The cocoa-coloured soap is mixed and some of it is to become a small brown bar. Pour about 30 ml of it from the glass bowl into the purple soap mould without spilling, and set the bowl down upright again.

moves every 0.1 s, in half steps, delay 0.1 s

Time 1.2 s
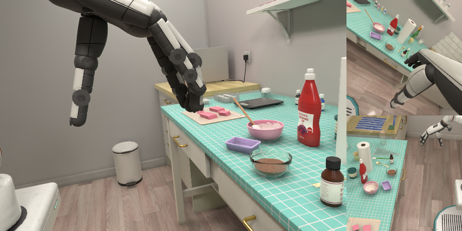C514 R486523341500600500597500526136t521485675i530648677m506649678r482650673l460647646e369460384

hold
R508502506502500500500m500499500
R519506517
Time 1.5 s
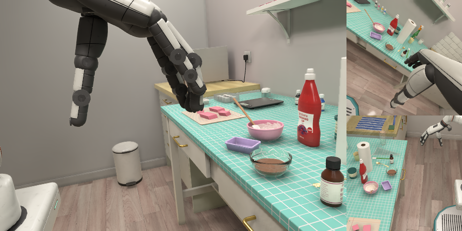C514 R487524342499600501597500526136t521485675i530648677m506649678r482650673l460647646e369460384

R539512532506500502500t500503501i500499500r500499500l500499500
R556516547510500502500t500507502i500496501m500499500
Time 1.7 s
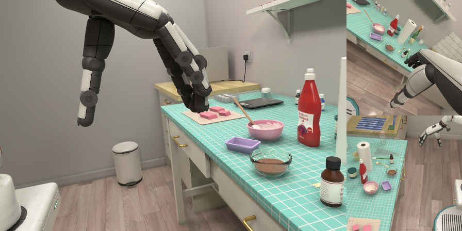C514 R492525346498600503597501526136t521486676i530647677m506648678r482649673l460646646e371459381

R569522557512502503500t500503501i500498501m500498500r500499500
R577524566514502503500t500499500r500498500l500500501
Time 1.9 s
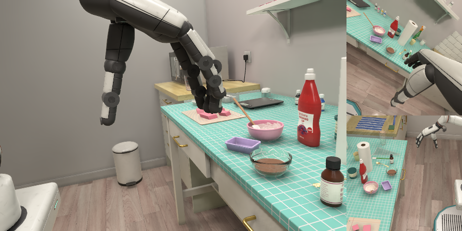C514 R498527351497600507597501526136t521489677i530646678m506648678r482649673l460646646e376458378

R577524568514502501500i500501500r500499500
R577526566514502501500t500499500r500499500l500499501
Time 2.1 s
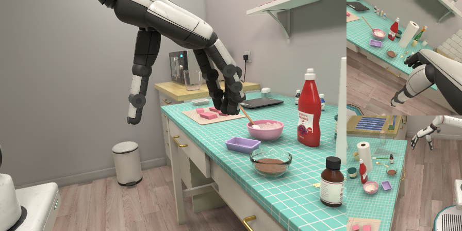C514 R506530359495599511597502525136t521487676i530646678m506647678r482647673l460646646e382458375

R577528568516502501500
R579530568516502501500i500499500m500499500
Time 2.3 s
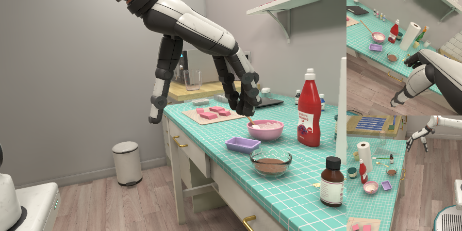C514 R515533366494598517597502525136t521487676i530647678m506647678r482647673l460645647e390458372

R577532566514502499500
R575534564514502499500r500499500
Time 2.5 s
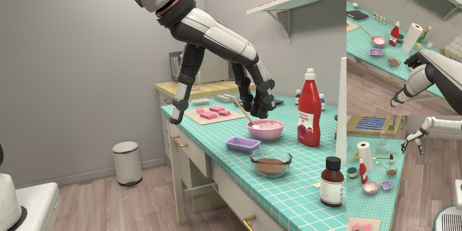C514 R524537373493597521597502524136t521488676i530645678m506646678r482647673l460645647e398459371

R573536564514502499500
R573540564514502501500t500501500i500499500m500499500r500499500l500499500
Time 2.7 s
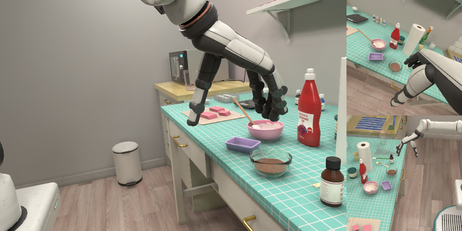C514 R532541381492596526597502524136t521487676i530646678m506646678r482646673l460645647e406461370

R571544564512502501500
R571550562512502499500m500499500r500499500
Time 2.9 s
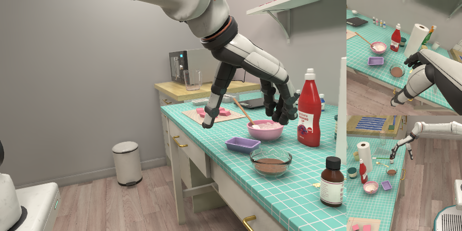C514 R542547389490595531597502524135t521489676i530644678m506645678r482646673l460644647e415464370

R565552557512502499500l501498502
R560554551510502498500t500501500i500499500m500499500r500499500l501497502
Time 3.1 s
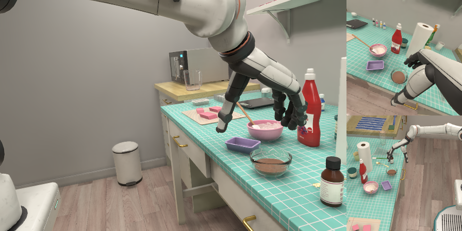C514 R548552394490594534597502524135t521489676i530644678m506645678r482645673l460644647e423467370

R546548540508502498500
R529534527506502498500l500501500
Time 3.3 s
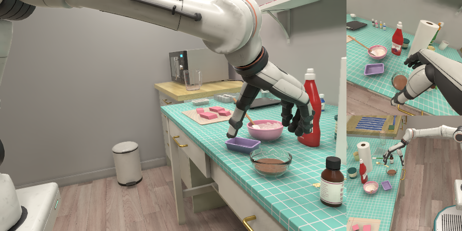C514 R554557399489592536597502524133t522490676i530643678m506644678r482645673l461641649e430471371

R515518513
R506504502502502496500
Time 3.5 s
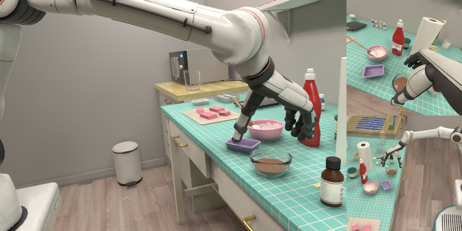C514 R556560401489592537597501524133t522490676i530643678m506644678r482645673l461642649e432472371

hold
hold
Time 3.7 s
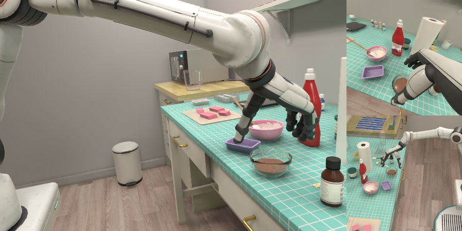C514 R556560401490592538597500523133t522490676i530643678m506644678r482645673l461642649e432472371

R498498500
hold
hold
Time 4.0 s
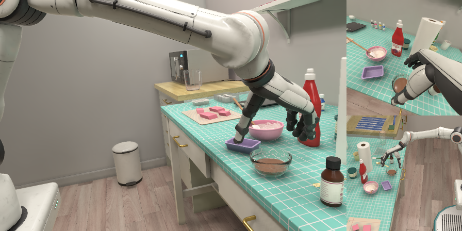C514 R556560401491592538597500523133t522490676i530643678m506644678r482645673l461641649e432472371

R496498500
hold
hold
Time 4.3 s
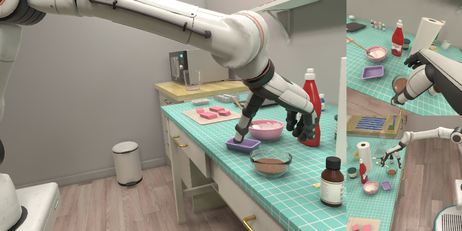C514 R556560401491592538597500523133t522490676i530643678m506644678r482645673l461641649e432472371

Rt500501500i500499500m500499500l499500500
R500508498t500503501i500498501r500497500
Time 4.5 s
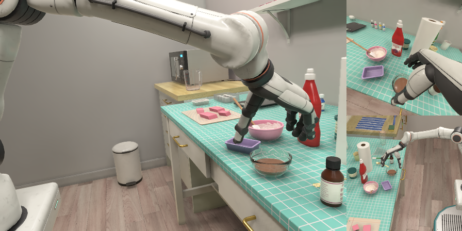C514 R556560401491592538597500523132t522490676i530643678m506644678r482645673l461641649e432472371

R500522498t500508502i500495501m500498500r500495500l500499501
R502542498t500503500i500496500m500495500
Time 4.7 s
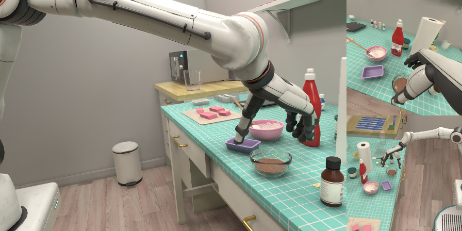C514 R556562401491592538597500523127t522493677i530641679m506643678r482642673l461640650e433472371

R502552498t500506501i500498500m500498500r500496500l500499501
R502552498t500497499m500498500r500498500l500501500
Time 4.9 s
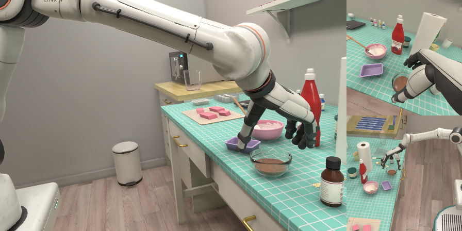C514 R556570400490592538597500523121t522497678i530639678m506640678r482639673l461639650e435474371

R500542498t500502499i500496500m500495500r500495500l500498501
R498528498t500501499i500497500l500496502
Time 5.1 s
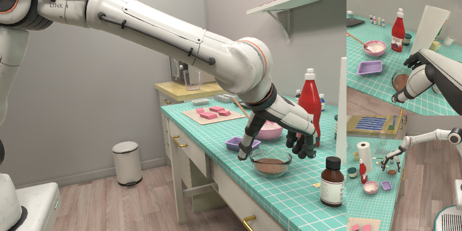C514 R557573400491592538597500523121t522496677i530637679m506639678r482638673l461639650e437475371

R498518500t500503499i500497499m500495500l500498501
R498508500t500504501i500499500m500498500l500498501
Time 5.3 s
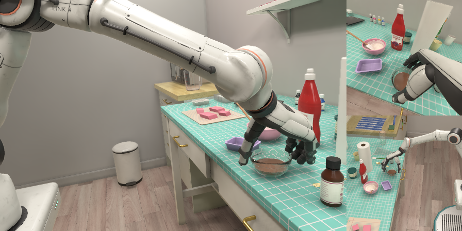C514 R557576400491592538597500523115t522499676i530634678m506635678r482635673l461636651e437476371

Rt500513501i500494500m500496500
R498498500t499500500i500499500m500499500
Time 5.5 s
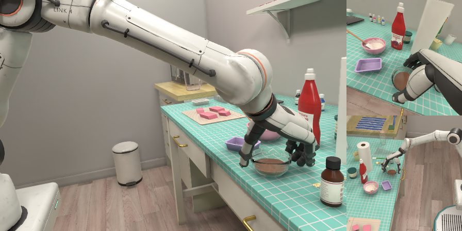C514 R557576400491592538597500523105t522506678i530631678m506633678r482635673l461636652e437476371

Rt499498499i500499500m500498500r500497500l500498501
Rt500501499i500495500m500493500r500492500l500493503
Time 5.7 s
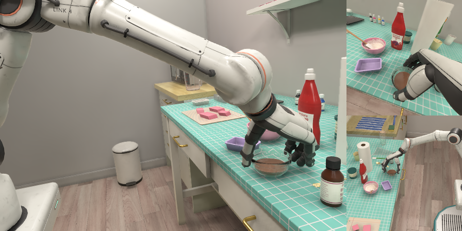C514 R557576400491592538597500523109t521502677i530632678m506633678r483634673l461635652e437476371

Rt500510500i500489500m500488500r500488500l500489503
Rt500512500i500489500m500488500r500488500l500489502
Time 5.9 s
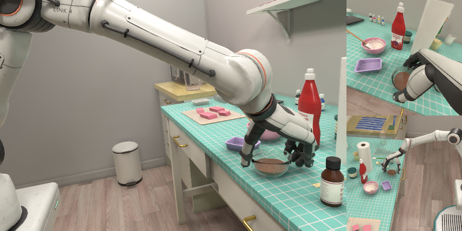C514 R557576400491592538597500523098t521507677i530626678m506625678r483627673l461628655e437476371

Rt500511500i500490500m500495500r500490500l500493500
Ri500498500m500499500r500498500l500499500
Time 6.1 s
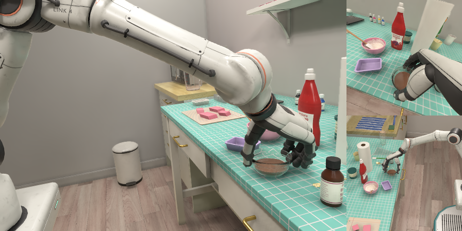C514 R557576400491592538597500523092t521509677i530622678m506623678r483619673l461622655e437476371

Rt501520499i500494500m500497499l500502500
Rt501529498i500488500m500493499
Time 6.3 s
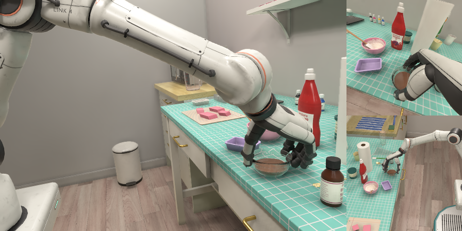C514 R557576400491592538597500523091t521511677i530623678m506624678r483620673l461623655e437476371

Rt501526498
Rt501528497i499482499m500487499r500496500l500496500
hold
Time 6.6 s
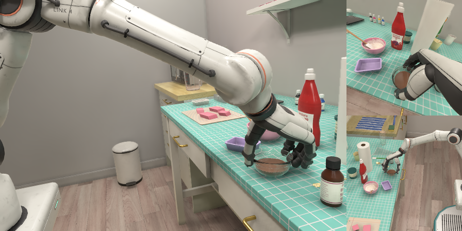C514 R557576400491592538597500523090t521513677i530623678m506624678r483620673l461623655e437476371

hold
hold
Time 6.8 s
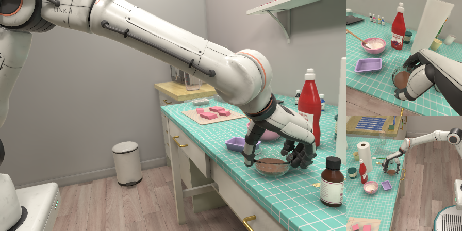C514 R557576400491592538597500523089t522512677i530623678m505623678r483617673l461619655e437476371

R498486502
R498472504
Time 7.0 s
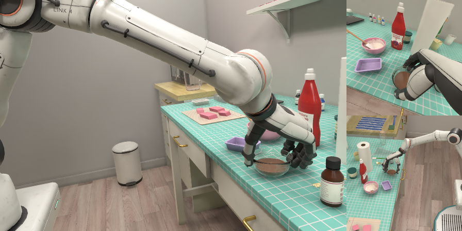C514 R557576400491592538597500523089t522512677i530623678m505623678r482617673l461619655e437476371

R497456518500498500500
R494448534498494500500
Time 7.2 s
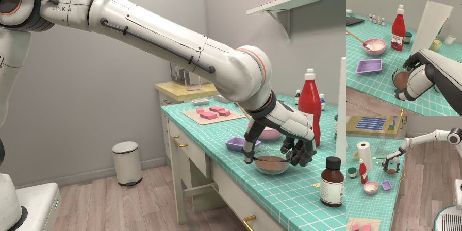C514 R557573401491592538597500523089t522512677i530623678m505623678r482617673l461619655e436475371

R491454558490490496500
R490464578484488493500
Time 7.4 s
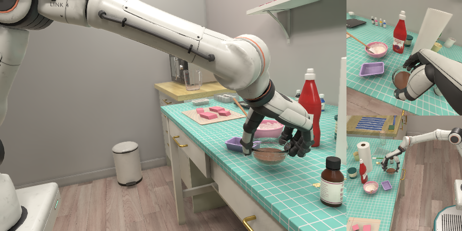C514 R556567406490593537597500526089t522512677i529623678m505623678r482617673l461619655e434473374

R490482582476488491500
R491496570472490491500
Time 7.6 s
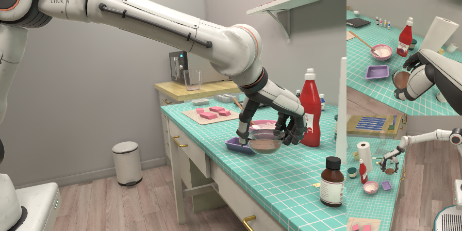C514 R556565414491595529595500530089t522512677i530623678m505623678r482617673l461619655e432472378

R491500558476492491500
R494500544480492491500
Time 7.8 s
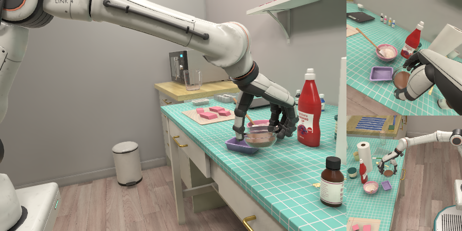C514 R555565421493598519594500534089t522512677i530623678m505623678r482617673l461619655e431472381

R494500532484494493500
R495498520490496496500
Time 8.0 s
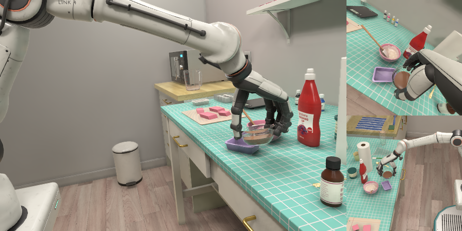C514 R555565425496599511593500536089t522512677i530623678m505623678r482617673l461619655e431472384

hold
R498496500500500498500
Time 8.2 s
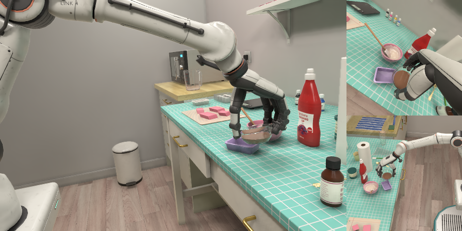C514 R555566427496600508593500537089t522512677i530623678m505623678r482617673l461619655e431472384

hold
hold
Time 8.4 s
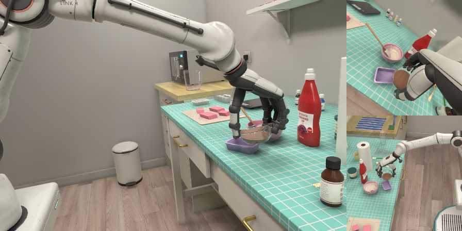C514 R555565427497600508593500537089t522512677i530623678m505623678r482617673l461619655e430472384

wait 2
R498498498
R498498496
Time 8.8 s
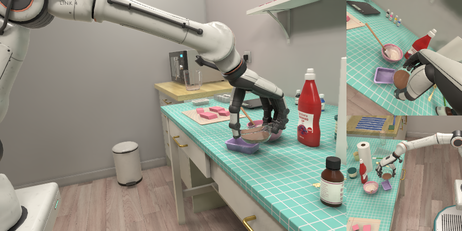C514 R555565427497600508593500537089t522512677i530623678m505623678r482617673l461619655e430472384

hold
R498498498
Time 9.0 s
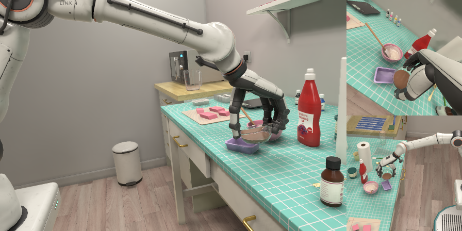C514 R555566426497600508593500537089t522512677i530623678m505623678r482617673l461619655e430472384

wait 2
R496498506492500498500
R493500512484500495500
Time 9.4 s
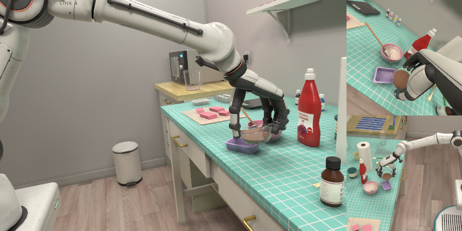C514 R555566426497600508593500537089t522512677i529623678m505623678r482617673l461619655e430472385

R491500520476500491500
R489500521473500489500
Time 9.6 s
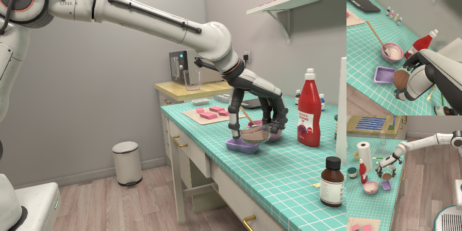C514 R554566428499600500593501537089t522512677i530623678m505623678r482617673l461619655e429471387

R489500523471500489500t500529497m502488498
R489500523471500489500
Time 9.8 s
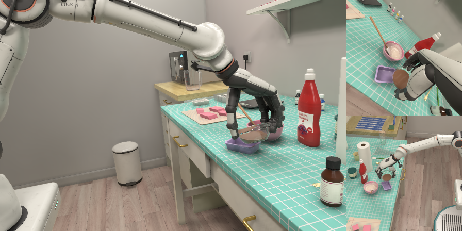C514 R553567430503599490593501537089t522512677i530623678m505623678r482617673l461619655e428471390

R491500520471498487500
R493498514471498487500
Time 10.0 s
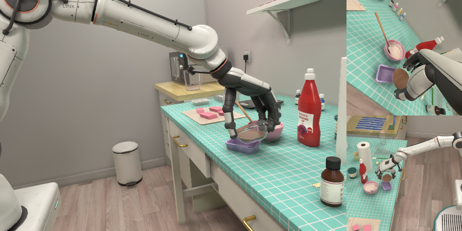C514 R553567432507597479593501536089t521512677i530622678m506623678r482617673l461619655e427471392

R494498510473500489500
R494500510477500489500
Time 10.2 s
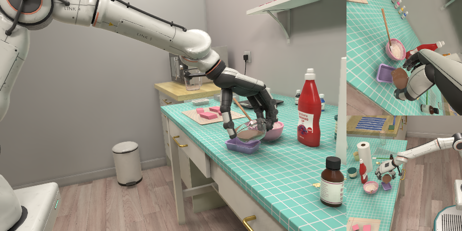C514 R553567432512594468593501537089t521512677i530622678m506623678r482617673l461619655e427472395

R496500508480500491500
R496498504486500495500
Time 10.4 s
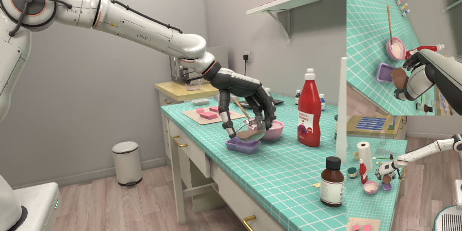C514 R552567433515591461593500536089t521512677i530622678m506623678r482617673l461619655e426472397

R498498500492498498500
hold
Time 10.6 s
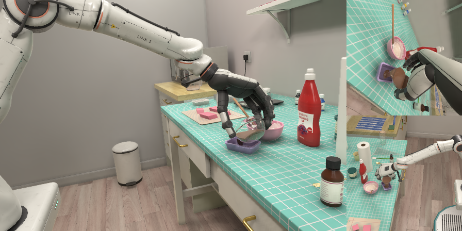C514 R552567434516589457593501536089t521512677i530622678m506623678r482617673l461619655e427473398

R498498498
hold
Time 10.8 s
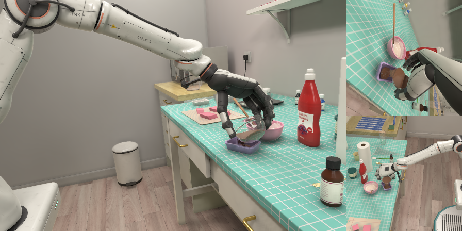C514 R552567433517588456593501537089t521512677i530622678m506623678r482617673l461619655e427473398

hold
hold
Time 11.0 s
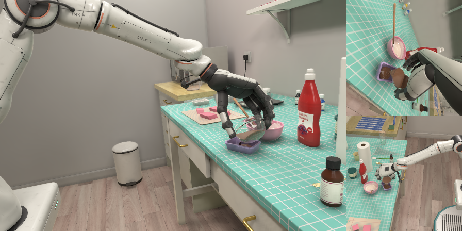C514 R552567433517588456593501537089t521512677i530622678m506623678r482617673l461619655e427473398

hold
hold
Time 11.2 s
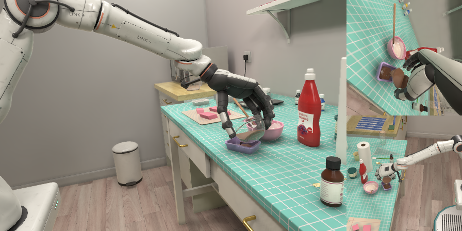C514 R552567433517588456593501537089t521512677i530622678m506623678r482617673l461619655e427473398

hold
hold
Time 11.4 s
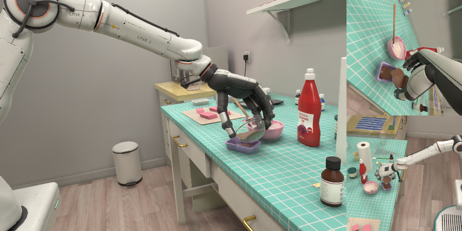C514 R552567433517588456593501537089t521512677i530622678m506623678r482617673l461619655e427472398

hold
hold
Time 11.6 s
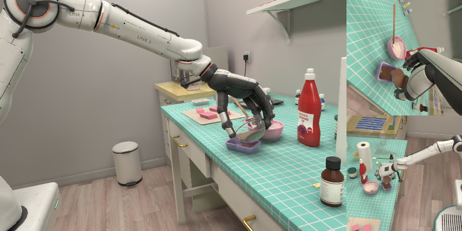C514 R552567433517588456593501537089t521512677i530622678m506623678r482617673l461619655e427472398

hold
hold
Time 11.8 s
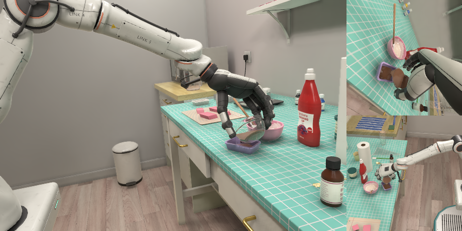C514 R552567433517588456593501537089t521512677i530622678m506623678r482617673l461619655e427472398

hold
hold
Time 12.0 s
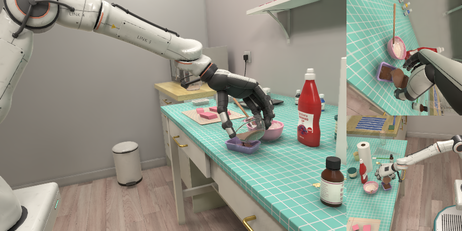C514 R552567433517588456593501537089t521512677i530622678m506623678r482617673l461619655e427472398

hold
hold
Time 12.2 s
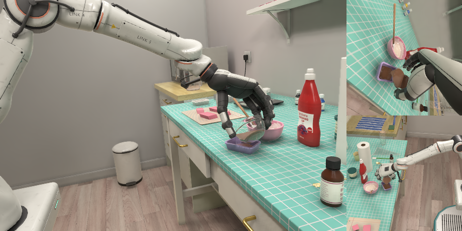C514 R552567433517588456593501537089t521512677i530622678m506623678r482617673l461619655e427472398

hold
hold
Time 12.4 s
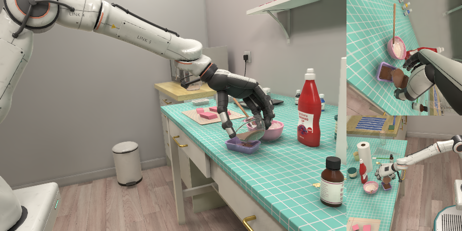C514 R552567433517588456593501537089t521512677i530622678m506623678r482617673l461619655e427472398

hold
hold
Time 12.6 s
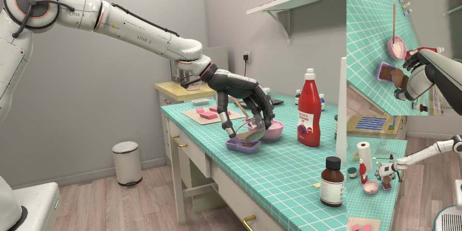C514 R552567433517588456593501537089t521512677i530622678m506623678r482617673l461619655e427472398

hold
hold
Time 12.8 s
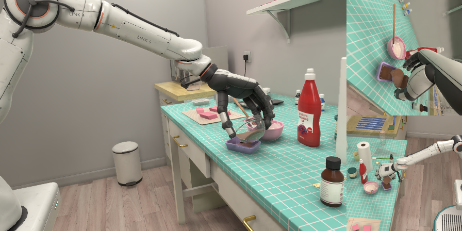C514 R552567433517588456593501537089t521512677i530622678m506623678r482617673l461619655e427472398

hold
hold
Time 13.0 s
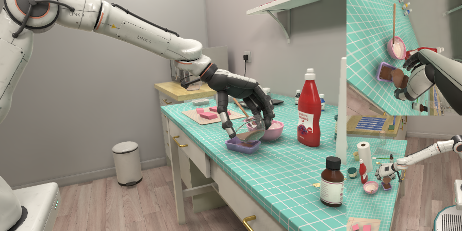C514 R552567433517588456593501537089t521512677i530622678m506623678r482617673l461619655e427472398

hold
hold
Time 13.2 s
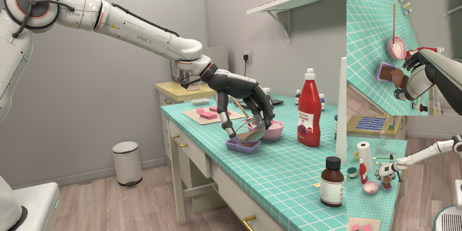C514 R552567433517588456593501537089t521512677i530622678m506623678r482617673l461619655e427472398

Rt502529497m500488499
hold
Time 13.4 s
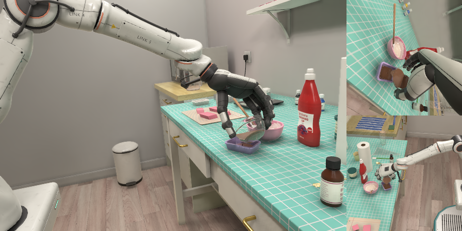C514 R552567433517588456593501537089t521512677i530622678m506623678r482617673l461619655e427472398

hold
hold
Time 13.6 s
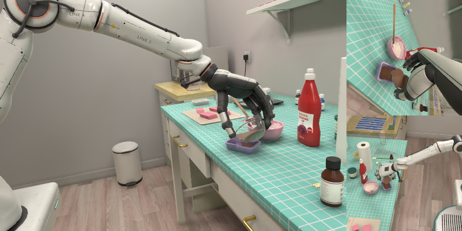C514 R552567433517588456593501537089t522512677i530622678m506623678r482616673l461619655e427472398

hold
hold
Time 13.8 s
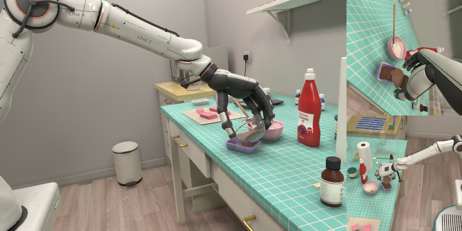C514 R552567433517588456593501537089t522512677i530622678m506623678r482616673l461619655e427472398

hold
hold
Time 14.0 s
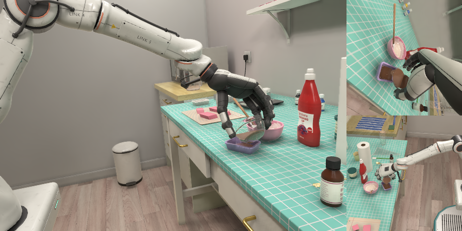C514 R552567433517588456593501537089t522512677i530622678m506623678r482616673l461619655e427472398

hold
hold
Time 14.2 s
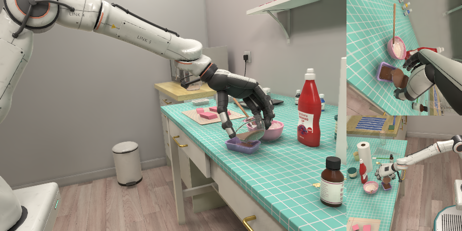C514 R552567433517588456593501537089t522512677i530622678m506623678r482616673l461619655e427472398

hold
hold
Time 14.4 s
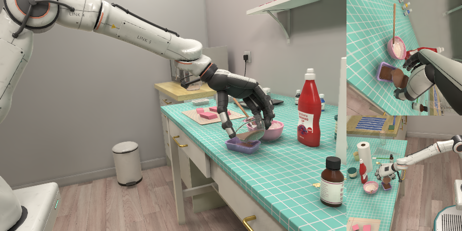C514 R552567433517588456593501537089t522512677i530622678m506623678r482616673l461619655e427472398

Rt500529497
hold
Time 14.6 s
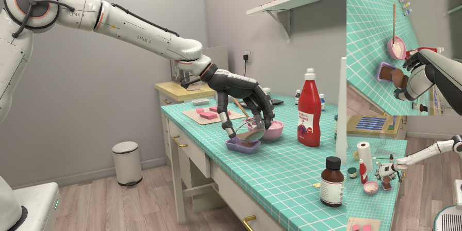C514 R552567433517588456593501537089t522512677i530622678m506623678r482616673l461619655e427472398

hold
hold
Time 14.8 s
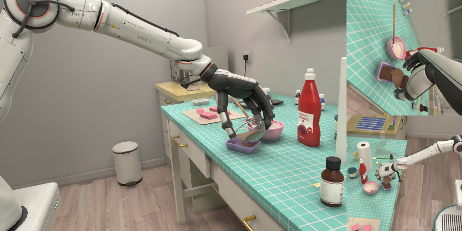C514 R552567433517588456593501537089t522512677i530622678m506623678r482616673l461619655e427472398

hold
hold
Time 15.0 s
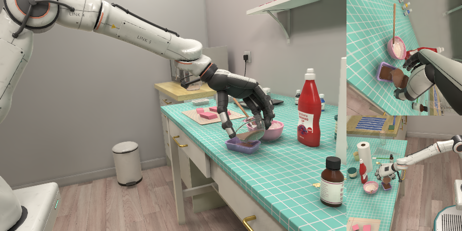C514 R552567433517588456593501537089t522512677i530622678m506623678r482616673l461619655e427472398

hold
hold
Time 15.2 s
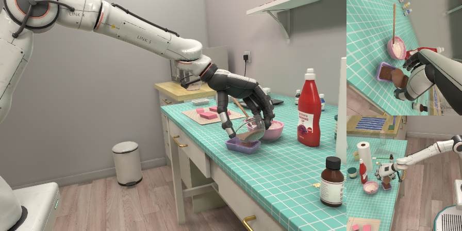C514 R552567433517588456593501537089t522512677i530622678m506623678r482616673l461619655e427472398

hold
hold
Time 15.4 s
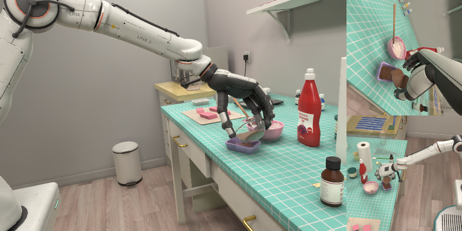C514 R552567433517588456593501537089t522512677i530622678m506623678r482616673l461619655e427472398

hold
hold
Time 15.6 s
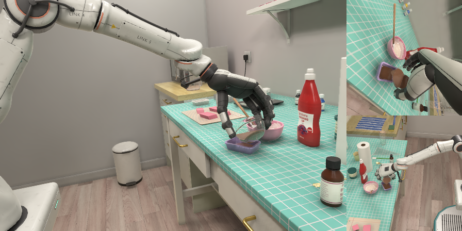C514 R552567433517588456593501537089t522512677i530622678m506623678r482616673l461619655e427472398

hold
hold
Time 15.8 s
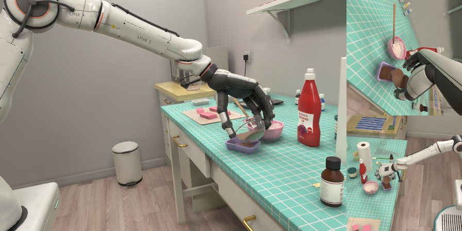C514 R552567433517588456593501537089t522512677i530622678m506623678r482616673l461619655e427472398

hold
Rt499529497m501488499
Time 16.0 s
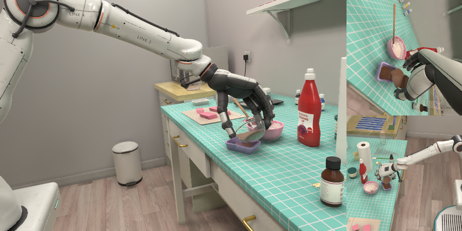C514 R552567433517588456593501537089t522512677i530622678m506623678r482616673l461619655e427472398

R498496498502500500500
R498496496506500502500
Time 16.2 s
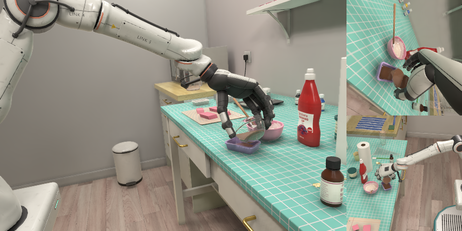C514 R552567433517588456593501537089t522512677i530622678m506623678r482616673l461619655e426472398

R500496494510500504500
R502496490518502507500
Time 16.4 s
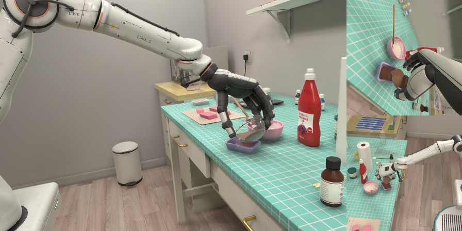C514 R552567433516590459593501537089t521512677i530622678m506623678r482617673l461619655e426472397

R503494488526502509500
R503492484529500511500
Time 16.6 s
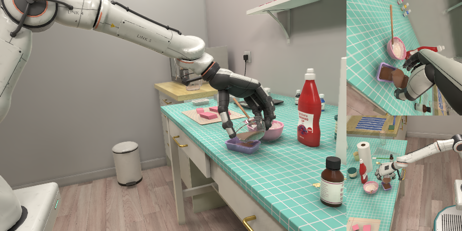C514 R552567433513593466593501536089t521512677i530622678m506623678r482617673l461619655e427472395

R505494484531500514500
R505494484533500514500
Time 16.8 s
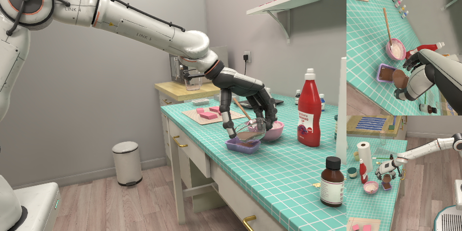C514 R553567432508597476593501537089t521512677i530622678m506623678r482617673l461619655e427471392

R505494486535500514500
R503494486535500514500
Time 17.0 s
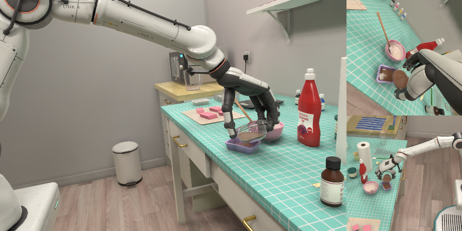C514 R553567431504599488593501537089t521512677i530622678m506623678r482617673l461619655e428471389

R503496488533502514500
R503498488533502514500
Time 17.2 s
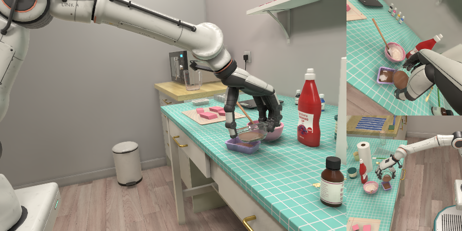C514 R553566431499600501593501537089t521512677i530622678m506623678r482617673l461619655e430472386

R503500484533502514500
R506496458533504512500
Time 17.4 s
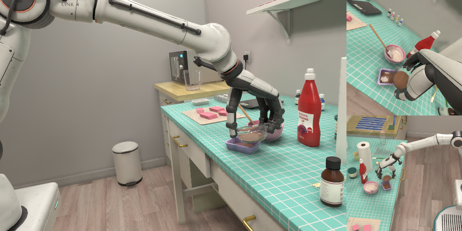C514 R553566430494599514593501537089t521512677i530622678m506623678r482617673l461619655e432473384

R509490432531508512500
R510490408526512509500t502529497r500496500
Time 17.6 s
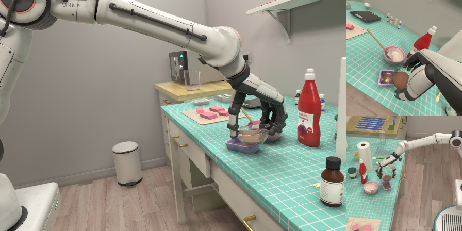C514 R554566426490596525594500535089t521512677i530622678m506623678r482617673l461619655e433473380

R511500400518514507500
R509518406510514504500
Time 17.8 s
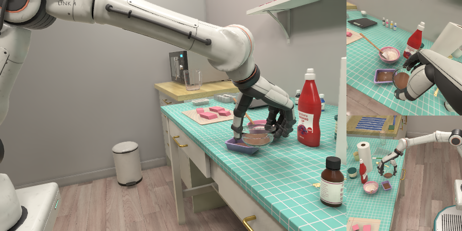C514 R555565416489593534595500530089t521512677i530622678m506623678r482616673l461619655e434473375

R508536418504512502500r500501500
R505546444502508500500
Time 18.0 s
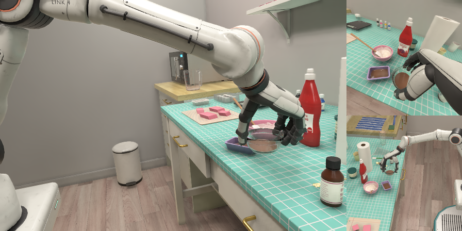C514 R556568406490592538597500526089t522512677i530622678m506623678r482615673l461619655e435474372

R501542470500504500500
R499530488r500497500
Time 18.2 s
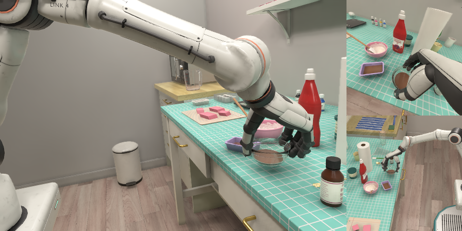C514 R557573401491592539597500523089t522512677i530622678m506623678r482616673l461619655e437475371

R498518496
hold
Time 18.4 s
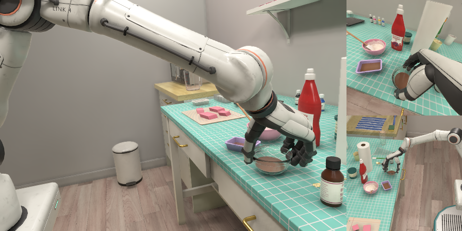C514 R557576400490592539597500523089t522512677i530622678m506623678r482615673l461619655e438476370

R498500500r500501500
hold
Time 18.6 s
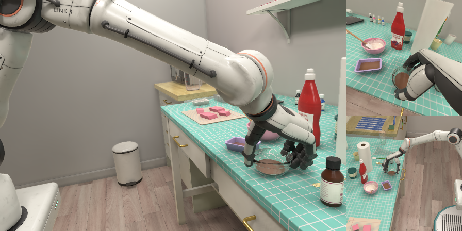C514 R557576400491592539597500523089t522512677i530622678m506623678r482615673l461619655e438476370

hold
Rt500529497r500498500
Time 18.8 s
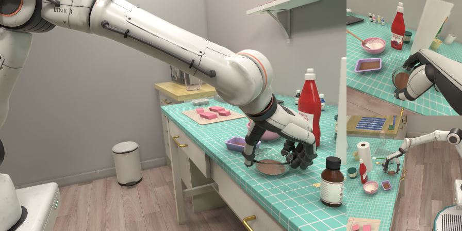C514 R557577400491592538597500523089t522512677i530622678m506623678r482616673l461619655e438476370

Rt500528498i499484500m501489499
Rt500513499i499492500m500495499r500499500
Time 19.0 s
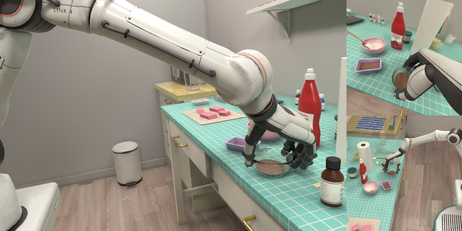C514 R557577400491592538597500523089t522512677i530622678m506623678r482615673l461619655e438476370

Rt501500500i500501500m500500501r500501500
Rt500499500m500501500r500502500l500501500
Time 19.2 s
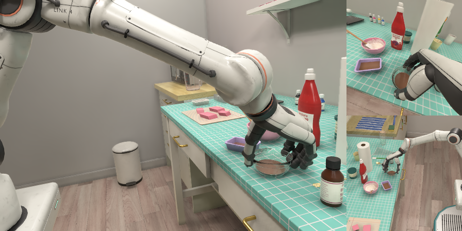C514 R557577400491592538597500523091t522511677i530623678m506623678r482615673l461619655e438476370

Rt500499500i500502500m500502500r500503500l500502500
Rt500499500i500502500m500502500r500503500l500503500
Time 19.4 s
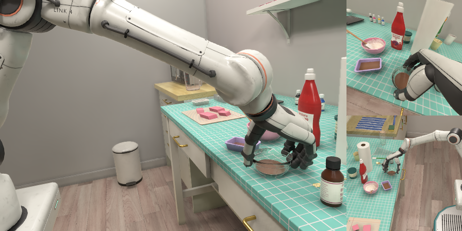C514 R557577400491592538597500523094t522509677i530624678m506624678r482617673l460620655e438476370

Rt500498500i500503500m500503500r500504500l500503500
Rt500491500i500508500m500508500r500514500l501508499
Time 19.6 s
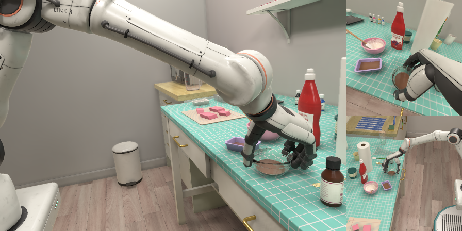C514 R557577400491592538597500523095t522509677i530625678m506626678r482619673l460622655e438476370

Ri500506500m500506500r500514500l501509498
Rt499495500
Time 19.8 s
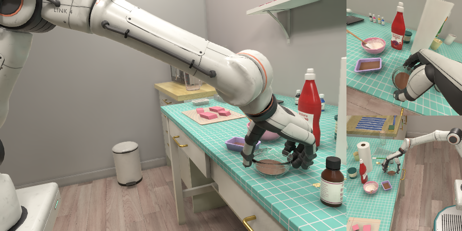C514 R557577400491592538597500523106t522504677i530631678m506631678r482628673l461628654e438476370

Rr500502500l500505498
R498490500t500497500i500503500m500503500r500503500l499505498
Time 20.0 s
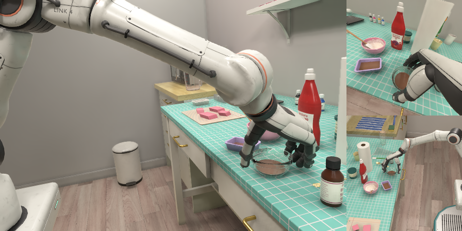C514 R557577400491592538597500523110t522501677i530632678m506632678r482633673l461632653e438476370

R498476500t500499500i500501500m500501500r500501500l500502499
R494454500t500495500i500505500m500505500r500505500l500504498
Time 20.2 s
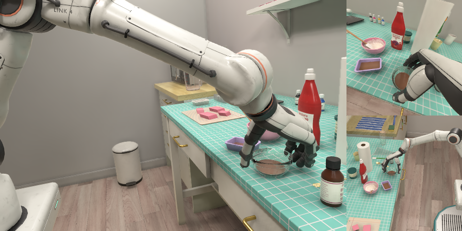C514 R557575400490592539597501523113t521499677i530633678m506634678r482634673l461635652e437475370

R490432498t500499500i500501500m500501500r500501500l500501500
R474420495t500495500i500506500m500506500r500506500l500505498
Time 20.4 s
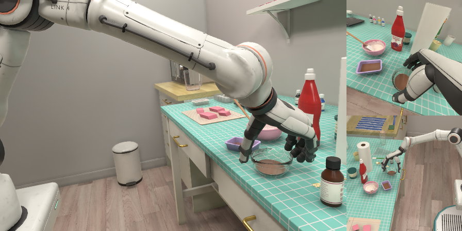C514 R556570400491592539597500523118t521497677i530636678m506636678r482636673l461637651e434473371

R456420492t500499500i500502500m500501500r500501500l500501500
R442430491t500494500i500506500m500506500r500506500l500504498
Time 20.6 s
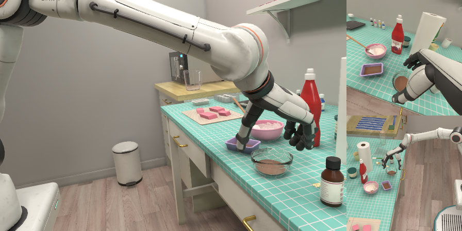C514 R553561400491592538597500523122t521495677i530639678m506638678r482639673l461639650e428469371

R436438489t500497500i500502500m500501500r500501500l500502499
R444456491t500494500i500505500m500506500r500506500l500505497
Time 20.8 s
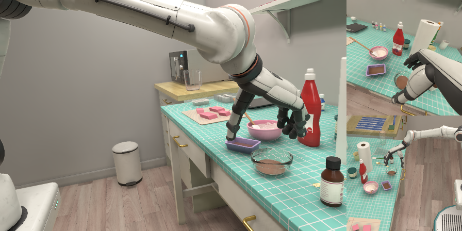C514 R546553399492592539597500522128t521492677i530642678m506640678r482641673l461641649e420466371

R460470494i500504500m500505500r500505500l500504498
R478484497
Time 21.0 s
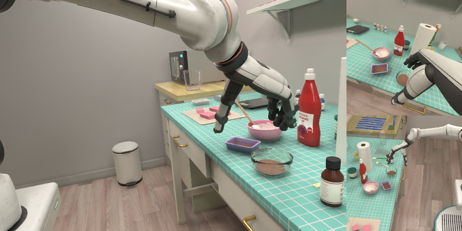C514 R541549398492592538597499522134t521488676i530645678m506643678r482644673l461643648e415464371

hold
Rt500499500
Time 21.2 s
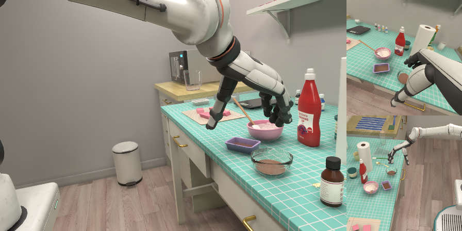C514 R539548398491592538597500523135t521488676i530644678m506645678r482646673l460645647e414463371

hold
hold
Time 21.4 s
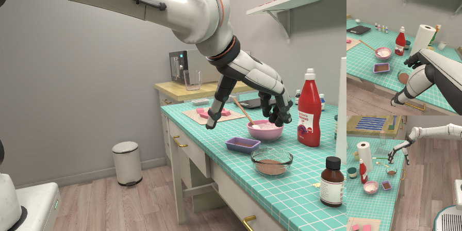C514 R539548398491592538597500523136t521487676i530644678m506645678r482646673l461645647e415463371

hold
hold
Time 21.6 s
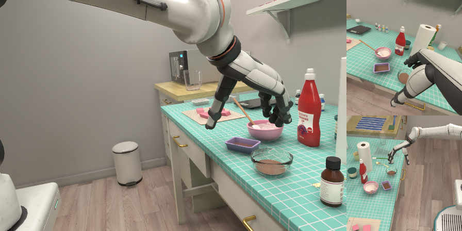C514 R539548398491592538597500523136t521487676i530644678m506646678r482646673l461645647e415463371

R496496500
hold
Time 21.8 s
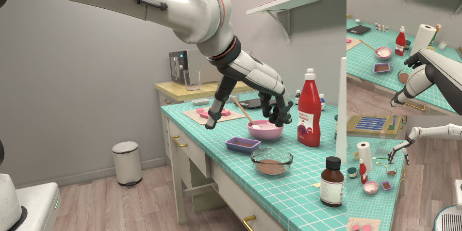C514 R539548398490592538597500523136t521487676i530644678m506646678r482646673l461645647e415463371

hold
hold
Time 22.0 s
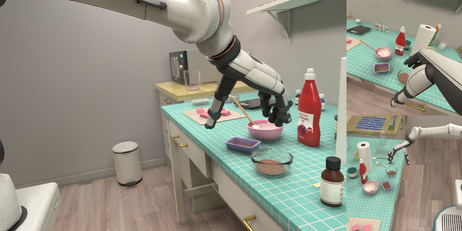C514 R539548398491592538597500523136t521487676i530644678m506646678r482646673l461645647e415463371

hold
hold
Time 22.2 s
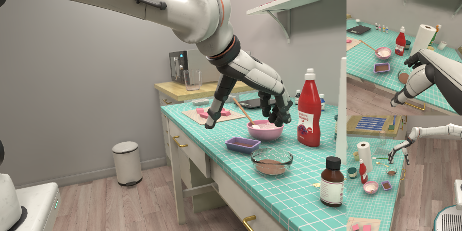C514 R539548398491592538597500523136t521487676i530644678m506646678r482646673l461645647e415463371

hold
R498498500
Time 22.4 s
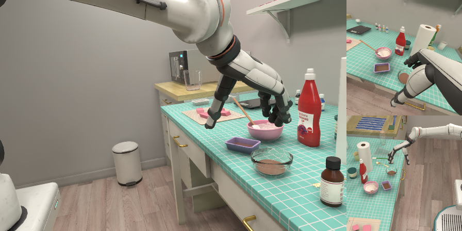C514 R539548398491592538597500523136t521487676i530644678m506646678r482646673l461645647e415463371

hold
hold
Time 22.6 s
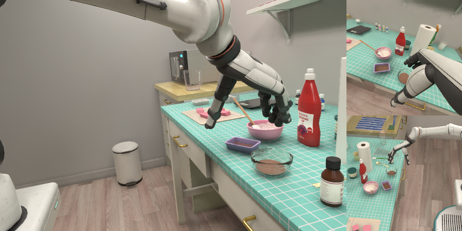C514 R539548398491592538597500523136t521487676i530644678m506646678r482646673l461645647e415463371

hold
R498498500
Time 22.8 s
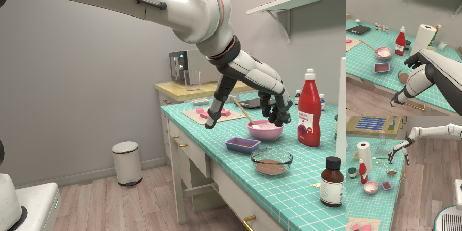C514 R539548398491592538597500523136t521487676i530644678m506646678r482646673l461645647e415463371

hold
hold
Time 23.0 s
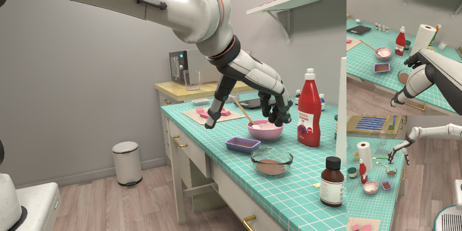C514 R539548398491592538597500523136t521487676i530644678m506646678r482646673l461645647e415463371

hold
hold
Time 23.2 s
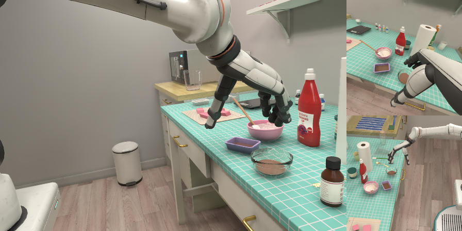C514 R539548398491592538597500523136t521487676i530644678m506646678r482646673l461645647e415463371

hold
hold
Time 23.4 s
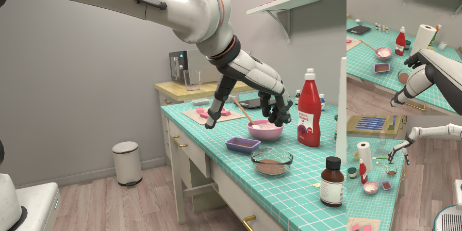C514 R539548398491592538597500523136t521487676i530644678m506646678r482646673l461645647e415463371

done
